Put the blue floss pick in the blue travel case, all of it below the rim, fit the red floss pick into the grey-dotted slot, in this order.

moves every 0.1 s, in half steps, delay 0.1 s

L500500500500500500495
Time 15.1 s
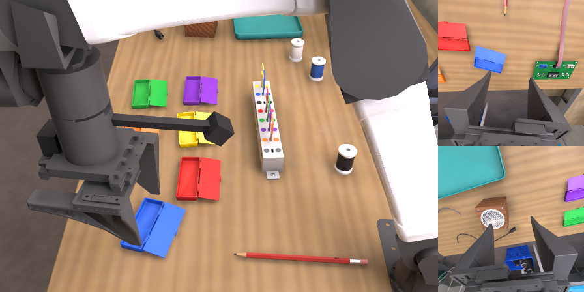C543 R493597478503600499491500400075 L480599330502600500491500400075

L508504516502500496500
L519508542504500492492
L529514570508500488500
L538516593510500484492
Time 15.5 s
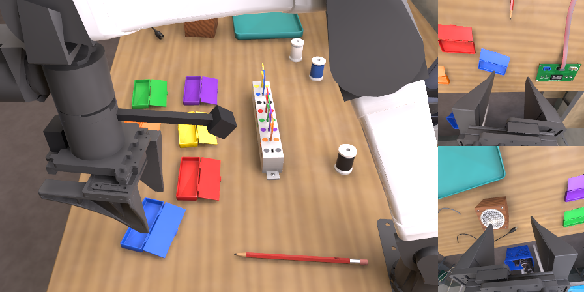C543 R493597478503600499491500400075 L482599335505600501491502400062

L544516605512500482500
L544512607512500482492
L542512607512500482500
L542514611510500482492
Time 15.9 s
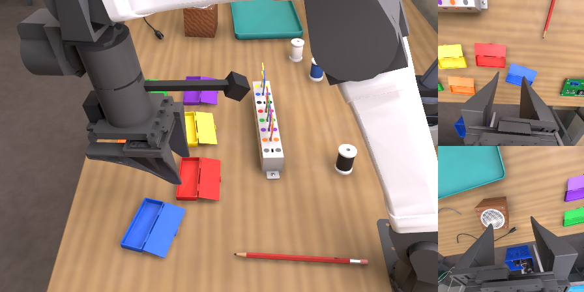C543 R493597478503600499491500400075 L490602356516598510492511401046

L540516613512500484500
L540512609512500484492
L540510607512500484500
L538512609512500484492
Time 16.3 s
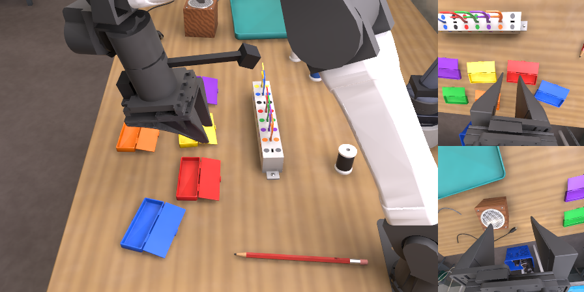C543 R493597478503600499491500400075 L498605377527595517494520402030

L542512611512500484500
L544512613512502484493
L544512607510502482500
L542514597510500480500
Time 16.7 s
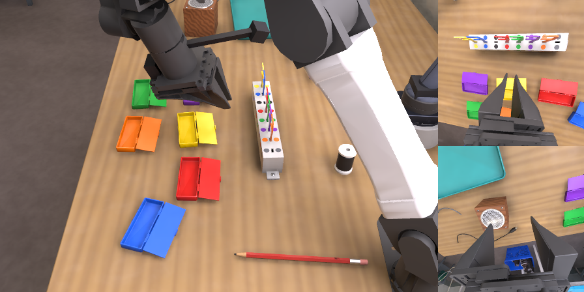C543 R493597478503600499491500400075 L507607399537589525495528404015

L543516575508500476500
L545516551506502472500
L536516527502502474500
L526512512502500480497
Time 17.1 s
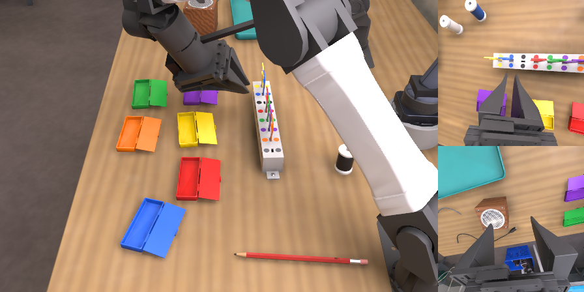C543 R493597478503600499491500400075 L515609412552581528500533406015

L516506504500500488497
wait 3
L502504500
hold
hold
L508504500500496490500
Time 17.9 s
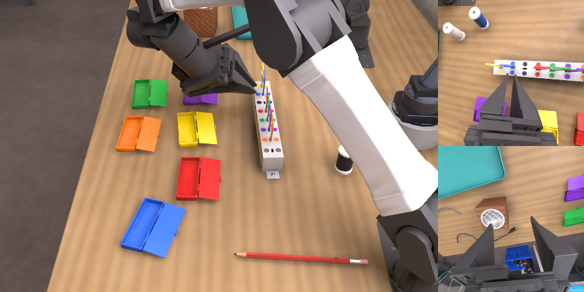C543 R493597478503600499491500400075 L517610413557577529502533406012

L512502498500492484500
L518502498502492482500
L518500500502492486500
L514498500
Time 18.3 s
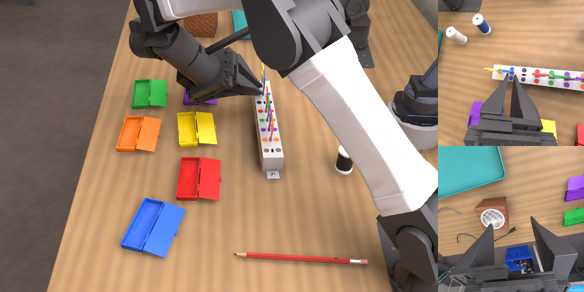C543 R493597478503600499491500400075 L520611413563571532510533406012

L508496500502498496500
L504498500
hold
hold
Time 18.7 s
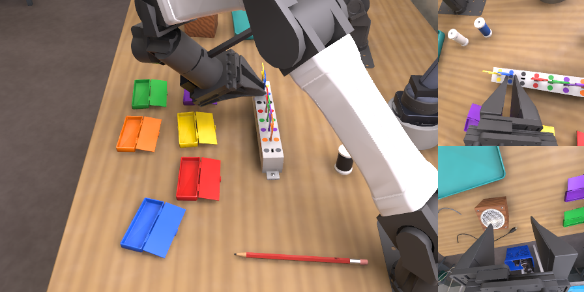C543 R493597478503600499491500400075 L521610413564570532511533406012

hold
L502498502500500500497
hold
hold
L500496500502500500497
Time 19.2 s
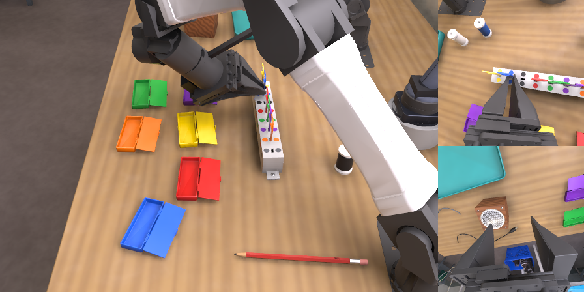C543 R493597478503600499491500400075 L521610413564570532511533406008

hold
hold
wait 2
L500486500500500504508
L500472500500500506500
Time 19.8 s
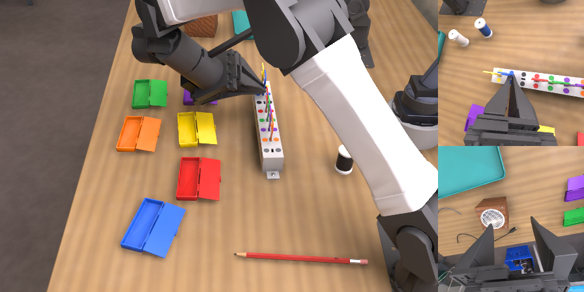C543 R493597478503600499491500400075 L521610413564570533511534407005

L502462500500500510500
L504460500500500514500
L508462500500500518500
L506468498498500518500
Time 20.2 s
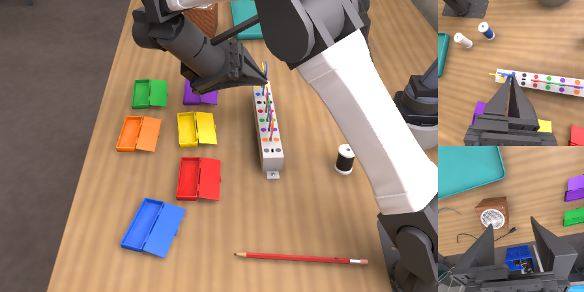C543 R493597478503600499491500400075 L522605413560573533510534407005

L490478498492496516500
L468484497488490514500
L458490493482486518500
L450498481478482520500
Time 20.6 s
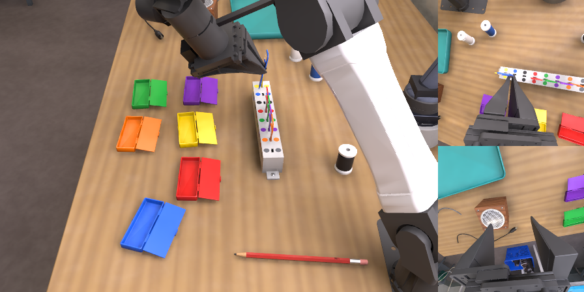C543 R493597478503600499491500400075 L520600413550580531509531405005

L453504465476480520500
L457504451478478522500
L459506441480476526500
L459510437480476526500
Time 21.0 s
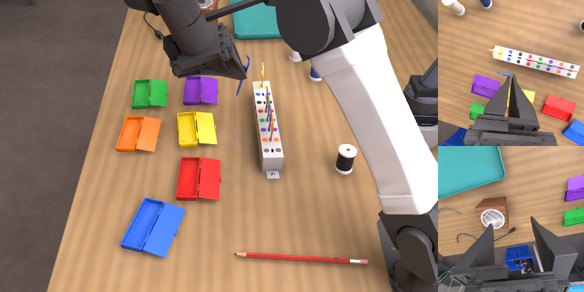C543 R493597478503600499491500400075 L511601407535591524518519403005

L463514435480476524500
L467514435480476524500
L467514435480476524500
L463512435480476524500
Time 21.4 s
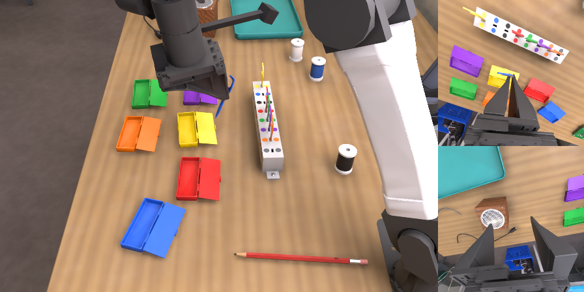C543 R493597478503600499491500400075 L503604394515598515531510405005

L463512435480476524500
L465512435480476524500
L465510437482476524500
L463508437482476524500
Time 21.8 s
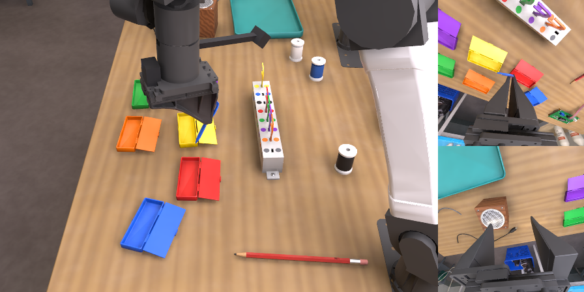C543 R493597478503600499491500400075 L495607380495600501546503412005

L463506435480476524500
L465508435480476522500
L465508435480476522500
L463508435480476524500
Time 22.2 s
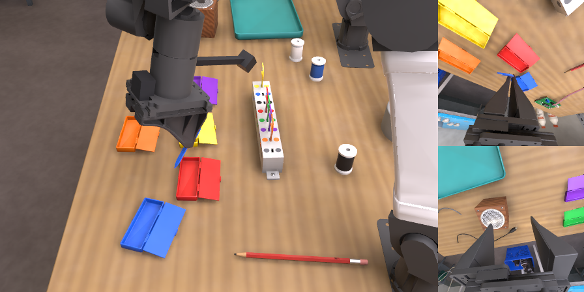C543 R493597478503600499491500400075 L487609367480597486560501420005

L463506435480476526500
L463508437480476526500
L467512445482476526500
L471518454484476526500
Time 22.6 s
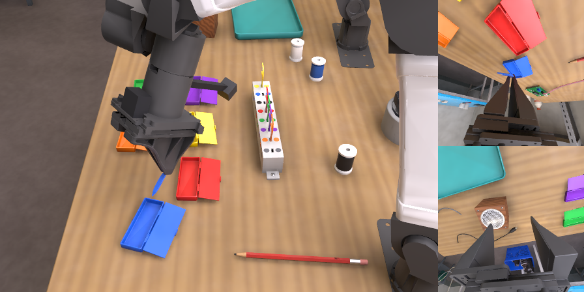C543 R493597478503600499491500400075 L481610356469590471570501429005

L481524466484478524500
L486526474486482522500
L490520480488486518500
L494514488492490512500
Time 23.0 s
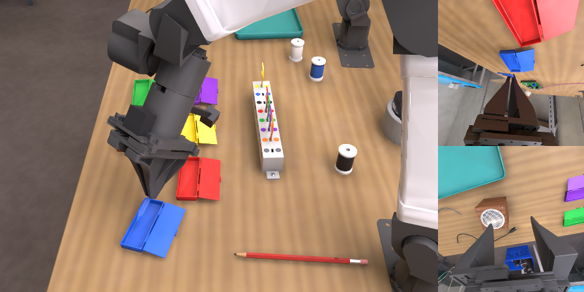C543 R493597478503600499491500400075 L476615349460581457579507439005

L498510494
hold
hold
hold
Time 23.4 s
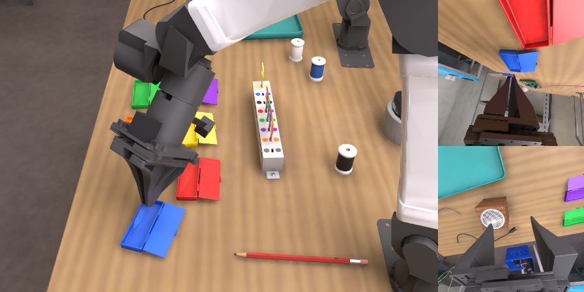C543 R493597478503600499491500400075 L475616348457577453581510443005

L498508494498498496509
L494514488496496494500
L492522488496496492500
L490524488496496492500
L492518492
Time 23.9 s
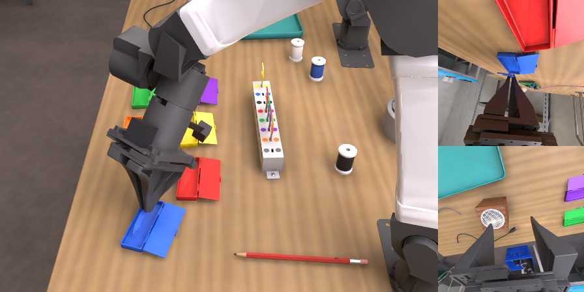C543 R493597478503600499491500400075 L475619346461578451583506444005

L494512498
hold
hold
hold
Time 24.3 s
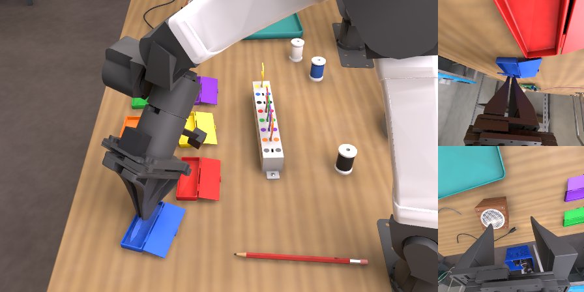C543 R493597478503600499491500400075 L474621345463578449583504445005

L502508498
L502514498
L504518498
L504518498
L502516498
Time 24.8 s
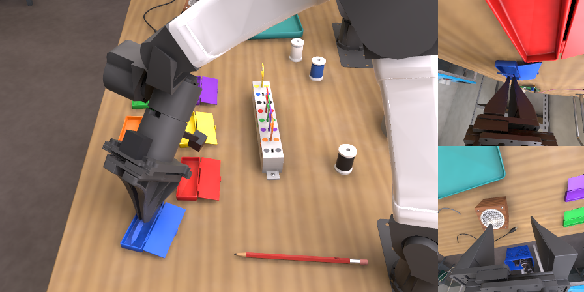C543 R493597478503600499491500400075 L474623346462578450583504445005

L502512500500500498500
L502510498
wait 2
L502510500500500498510
L502510500500500498504
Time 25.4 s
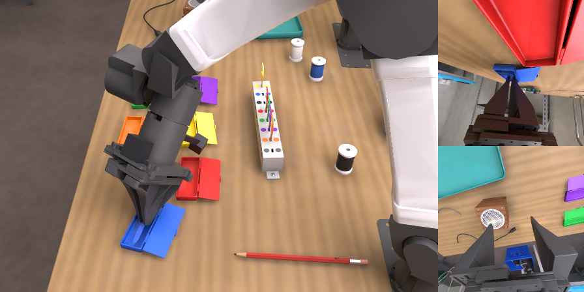C543 R493597478503600499491500400075 L474624345462578449583504445005

hold
hold
hold
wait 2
L502488500500500498500
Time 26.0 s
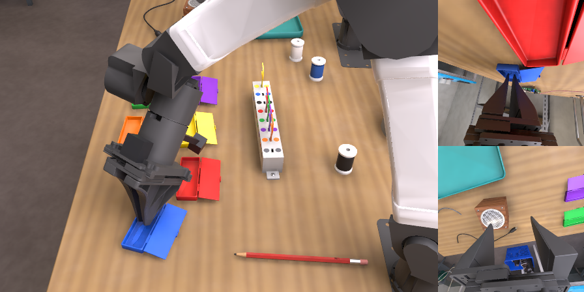C543 R493597478503600499491500400075 L474624345462577449583505445009

L500468502500502498500
L504460510502508496500
L508464518502516492503
L516464524502524488500
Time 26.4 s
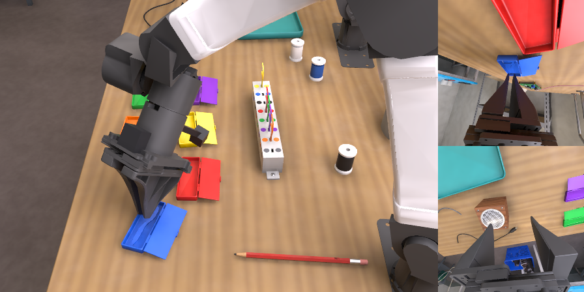C543 R493597478503600499491500400075 L475619346462579451581502442009

L520464528502530484500
L524466530502536484500
L525472532500538486500
L527482532500538488500
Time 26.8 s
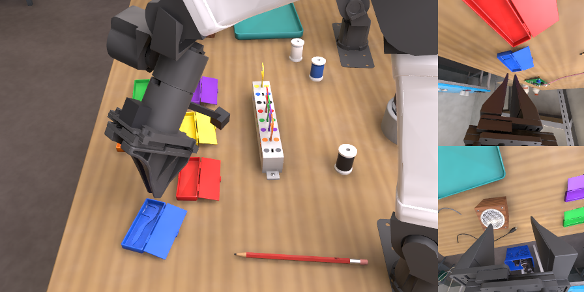C543 R493597478503600499491500400075 L479613351462583459567495426012

L527490532500538490503
L526490530500538490500
L525488532498538490500
L525488532498538492500
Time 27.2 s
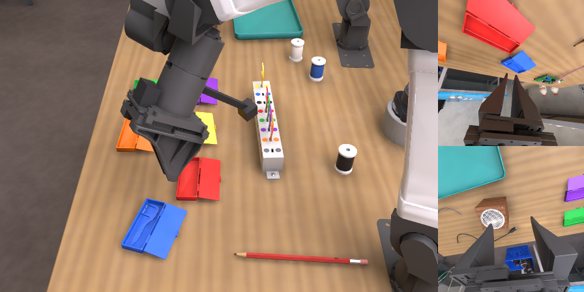C543 R493597478503600499491500400075 L484611357459586469545490411015

L525488534500538492500
L523486534500536492500
L523484534500536490500
L523482534500538490500
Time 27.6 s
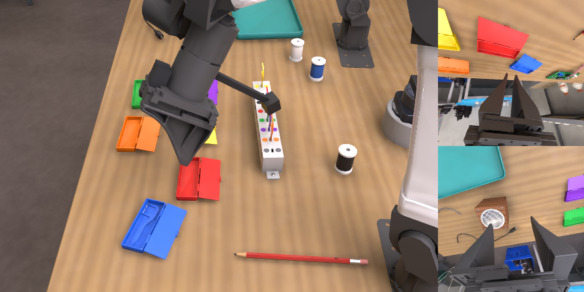C543 R493597478503600499491500400075 L489609364458588478521486403015

L525482534500540492500
L525482536500540492500
L525484536500538490503
L523486534500538490500
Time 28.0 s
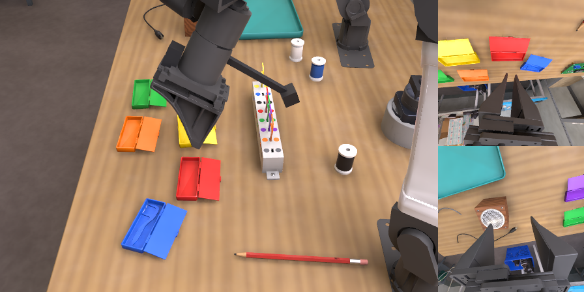C543 R493597478503600499491500400075 L494606370459591489494485401016

L525490532500538490500
L527492532498538490500
L527490532498538488500
L525490532498538488500
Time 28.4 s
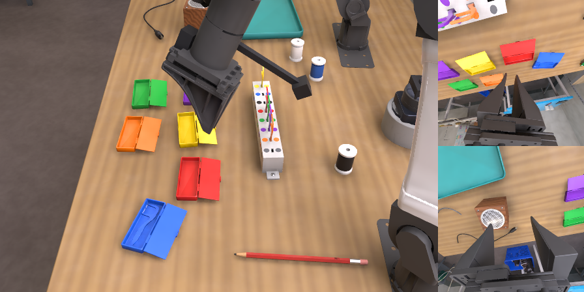C543 R493597478503600499491500400075 L499604376464593498468486406018

L524490530500538490500
L526492530500538490500
L527492532500538490500
L527490532500538488500
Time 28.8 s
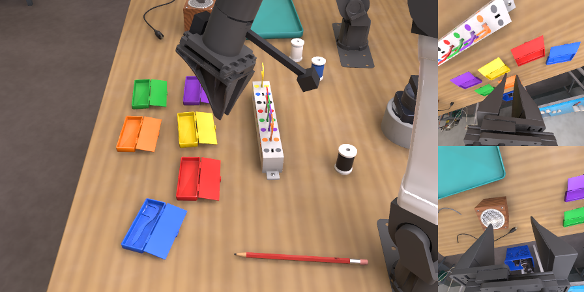C543 R493597478503600499491500400075 L504602383473596507441489420018

L527490532500538488500
L526492530498538490500
L526492530498538490503
L526492530500538490500
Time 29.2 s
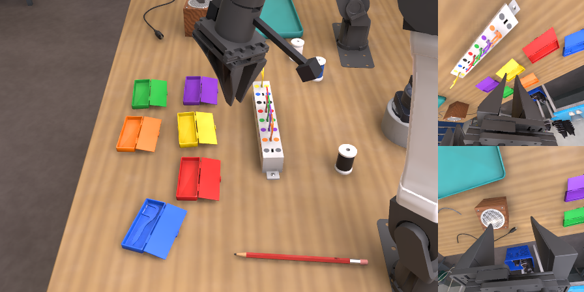C543 R493597478503600499491500400075 L510600388482598512422493438021

L524492530500538490500
L526494530502538490500
L526498530502538492500
L524504530504540494500
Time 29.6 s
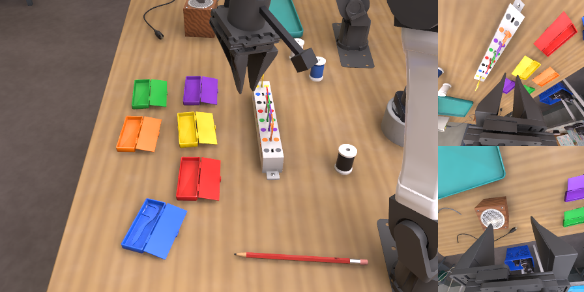C543 R493597478503600499491500400075 L514599393491598516410499457021

L522506530506540496500
L522508528508538496500
L522508524506534496500
L518508518504526498500
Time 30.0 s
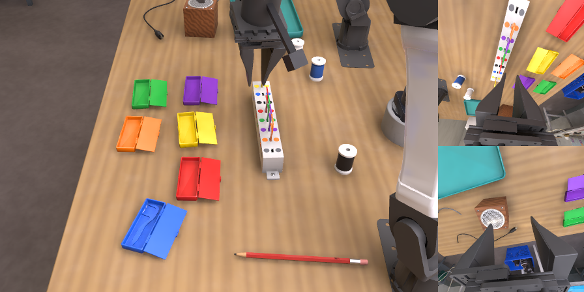C543 R493597478503600499491500400075 L519600399499598522402503482021

L512506512502516498500
L506506508500508498500
L502504504500504500500
hold
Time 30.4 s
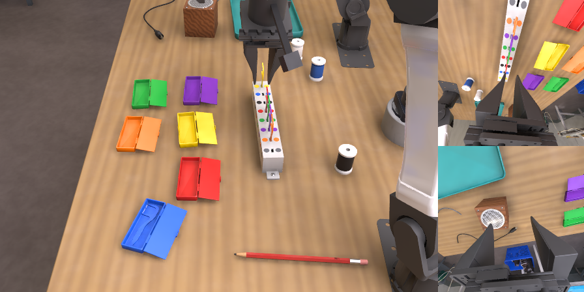C543 R493597478503600499491500400075 L521601401502597523400504491021

hold
L508506500506502498497
L514514498512502496494
L518520496512502494500
L512522498510502496500
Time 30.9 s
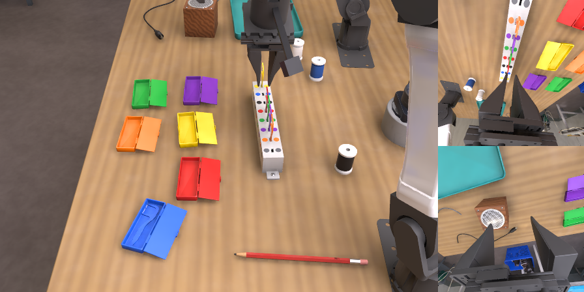C543 R493597478503600499491500400075 L522602401503596526400505492015

L504516500
L502510500
L500504502
L498500500502500500500
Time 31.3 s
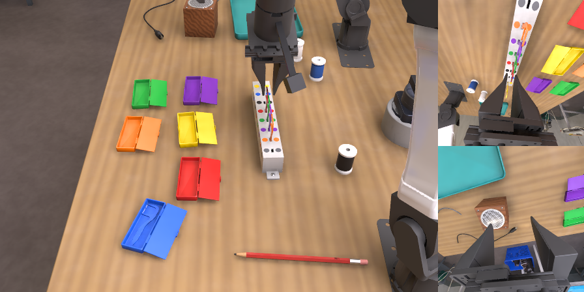C543 R493597478503600499491500400075 L524606400505595530401508493015

hold
hold
L500500500502500500485
hold
hold
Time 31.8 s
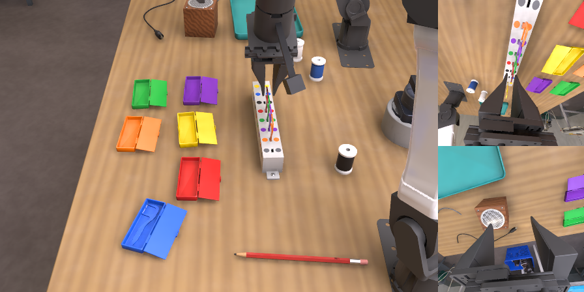C543 R493597478503600499491500400075 L523606400506595530401508493010

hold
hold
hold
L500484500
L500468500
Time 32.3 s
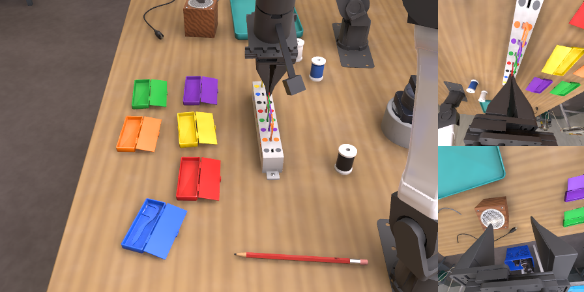C543 R493597478503600499491500400075 L524605401506595531401508493001

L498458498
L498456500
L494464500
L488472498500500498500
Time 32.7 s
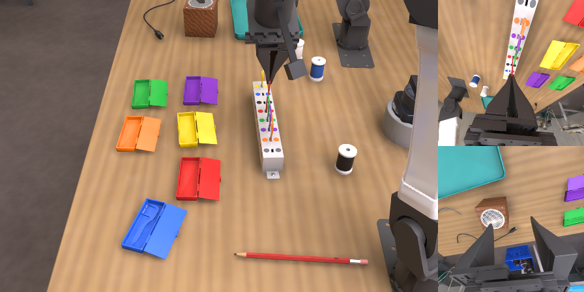C543 R493597478503600499491500400075 L523598400505595531401508493002

L480482490
L478488480
L479494460
L485496442498500500500
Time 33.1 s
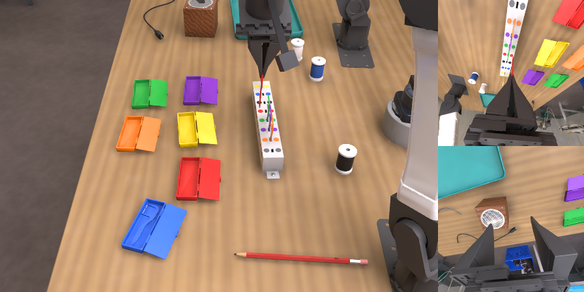C543 R493597478503600499491500400075 L519596396506595530401509493001

L491498426
L499500420500498502500
L507502424
L513502438
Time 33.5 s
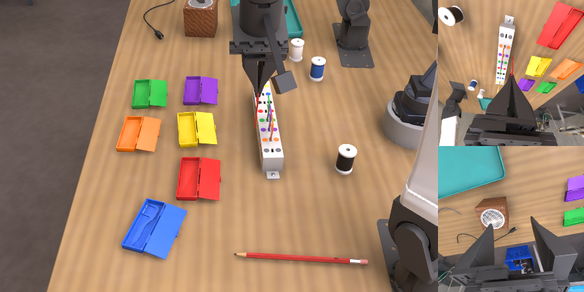C543 R493597478503600499491500400075 L518596383505595529401508492001

L519502460500500500500
L524504478
L520504488
L516502496
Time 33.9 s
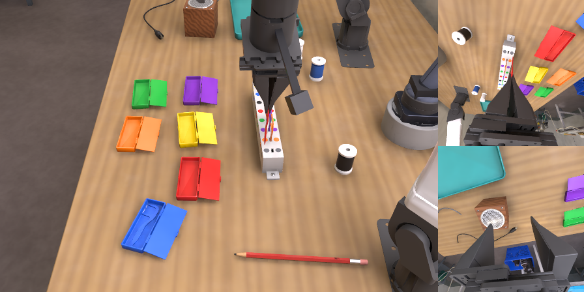C543 R493597478503600499491500400075 L521596376505596529401508492001

hold
hold
hold
L504504502
L508506502500500498500
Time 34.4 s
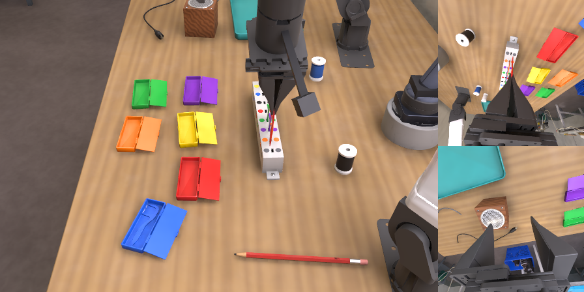C543 R493597478503600499491500400075 L523596376505595529401508492001

L508506502
L504504502
hold
L502504500
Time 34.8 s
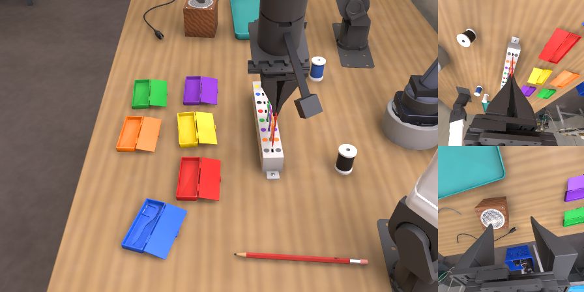C543 R493597478503600499491500400075 L524597376506595529401509492001

L502502500
hold
hold
L502504500
L502506500
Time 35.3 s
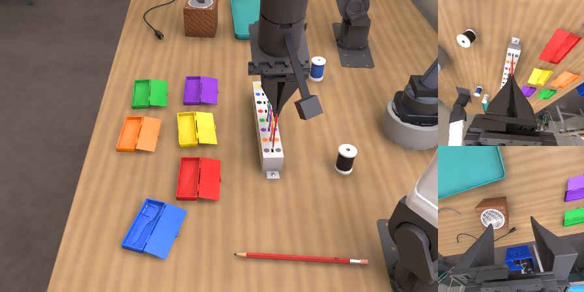C543 R493597478503600499491500400075 L524598376506595529401509492001

L502510500
L500510500
L500510500
L502506500500500500500
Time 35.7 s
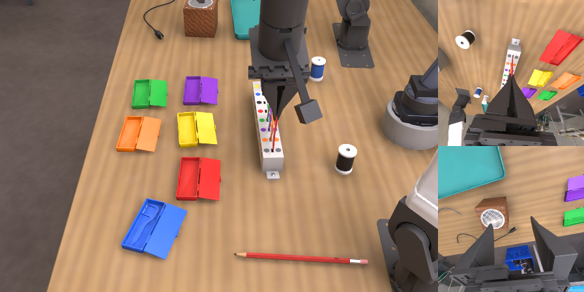C543 R493597478503600499491500400075 L524599376506595529401509492001

hold
hold
L500510500
L500520500
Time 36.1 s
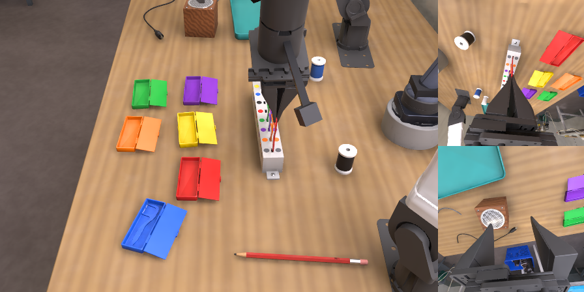C543 R493597478503600499491500400075 L524601376506595529401509492001

L502528500
L502532500
L502528500498500498500
L502522500
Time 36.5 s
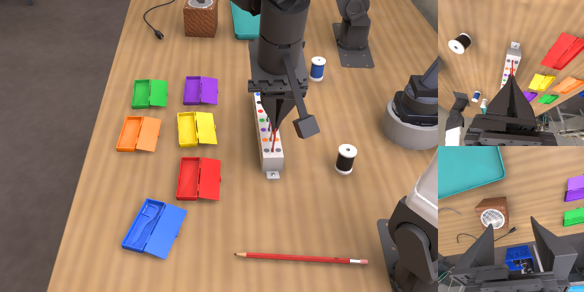C543 R493597478503600499491500400075 L524605376506595529401509492001

hold
hold
L502508498498500500514
hold
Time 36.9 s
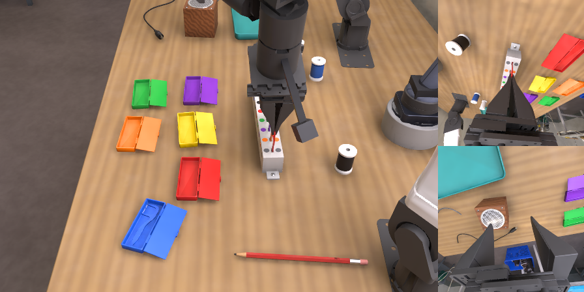C543 R493597478503600499491500400075 L524606376506596529401509492001

hold
hold
L500502500500500498503
L500488500500500500500
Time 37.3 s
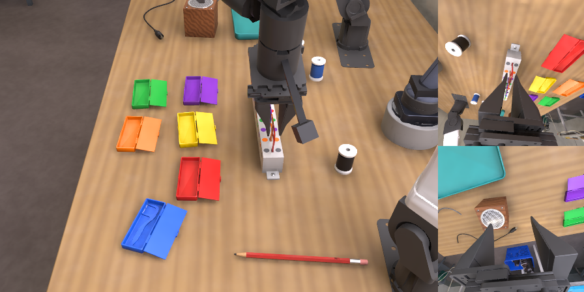C543 R493597478503600499491500400075 L524607376506596529401509492018

L500470502502500500508
L496454502
L498444502502500502510
L500438500
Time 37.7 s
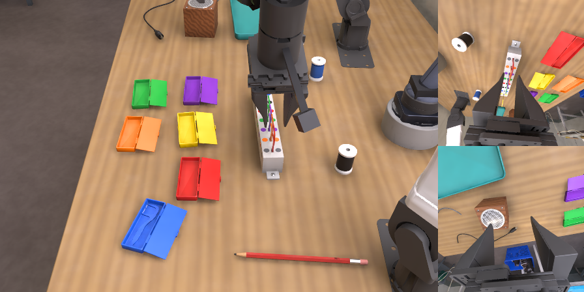C543 R493597478503600499491500400075 L524601376506595529401509492035

L500438498500500500504
L500450500
L502464502
L500482500
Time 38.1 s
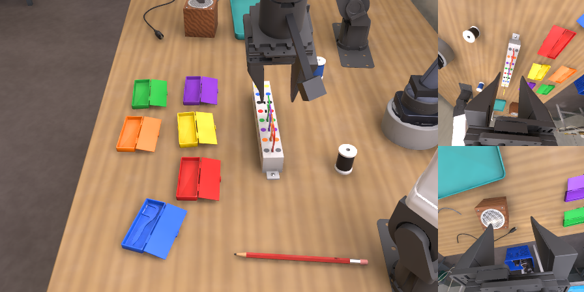C543 R493597478503600499491500400075 L524590376506595529401509492040

hold
hold
hold
hold
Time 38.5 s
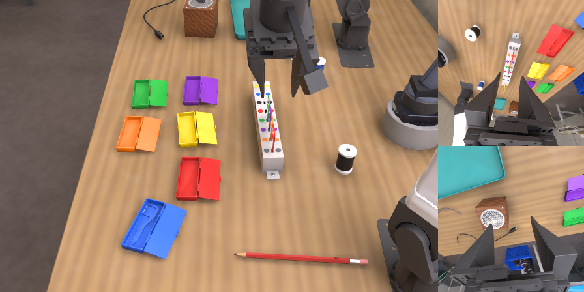C543 R493597478503600499491500400075 L524589376506595529401509492040

hold
hold
hold
hold
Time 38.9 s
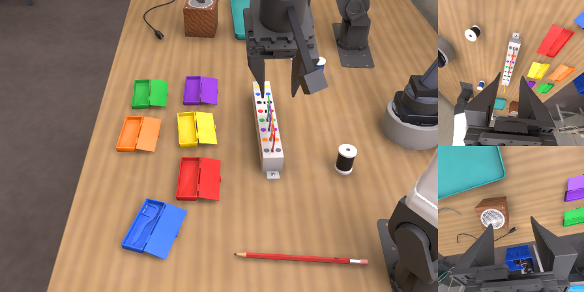C543 R493597478503600499491500400075 L524589376506595529401509492040

hold
hold
hold
hold
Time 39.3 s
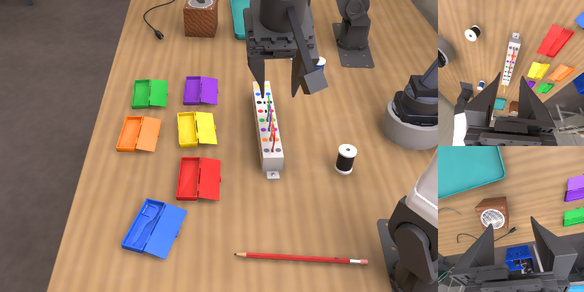C543 R493597478503600499491500400075 L524589376506595529401509492040

done
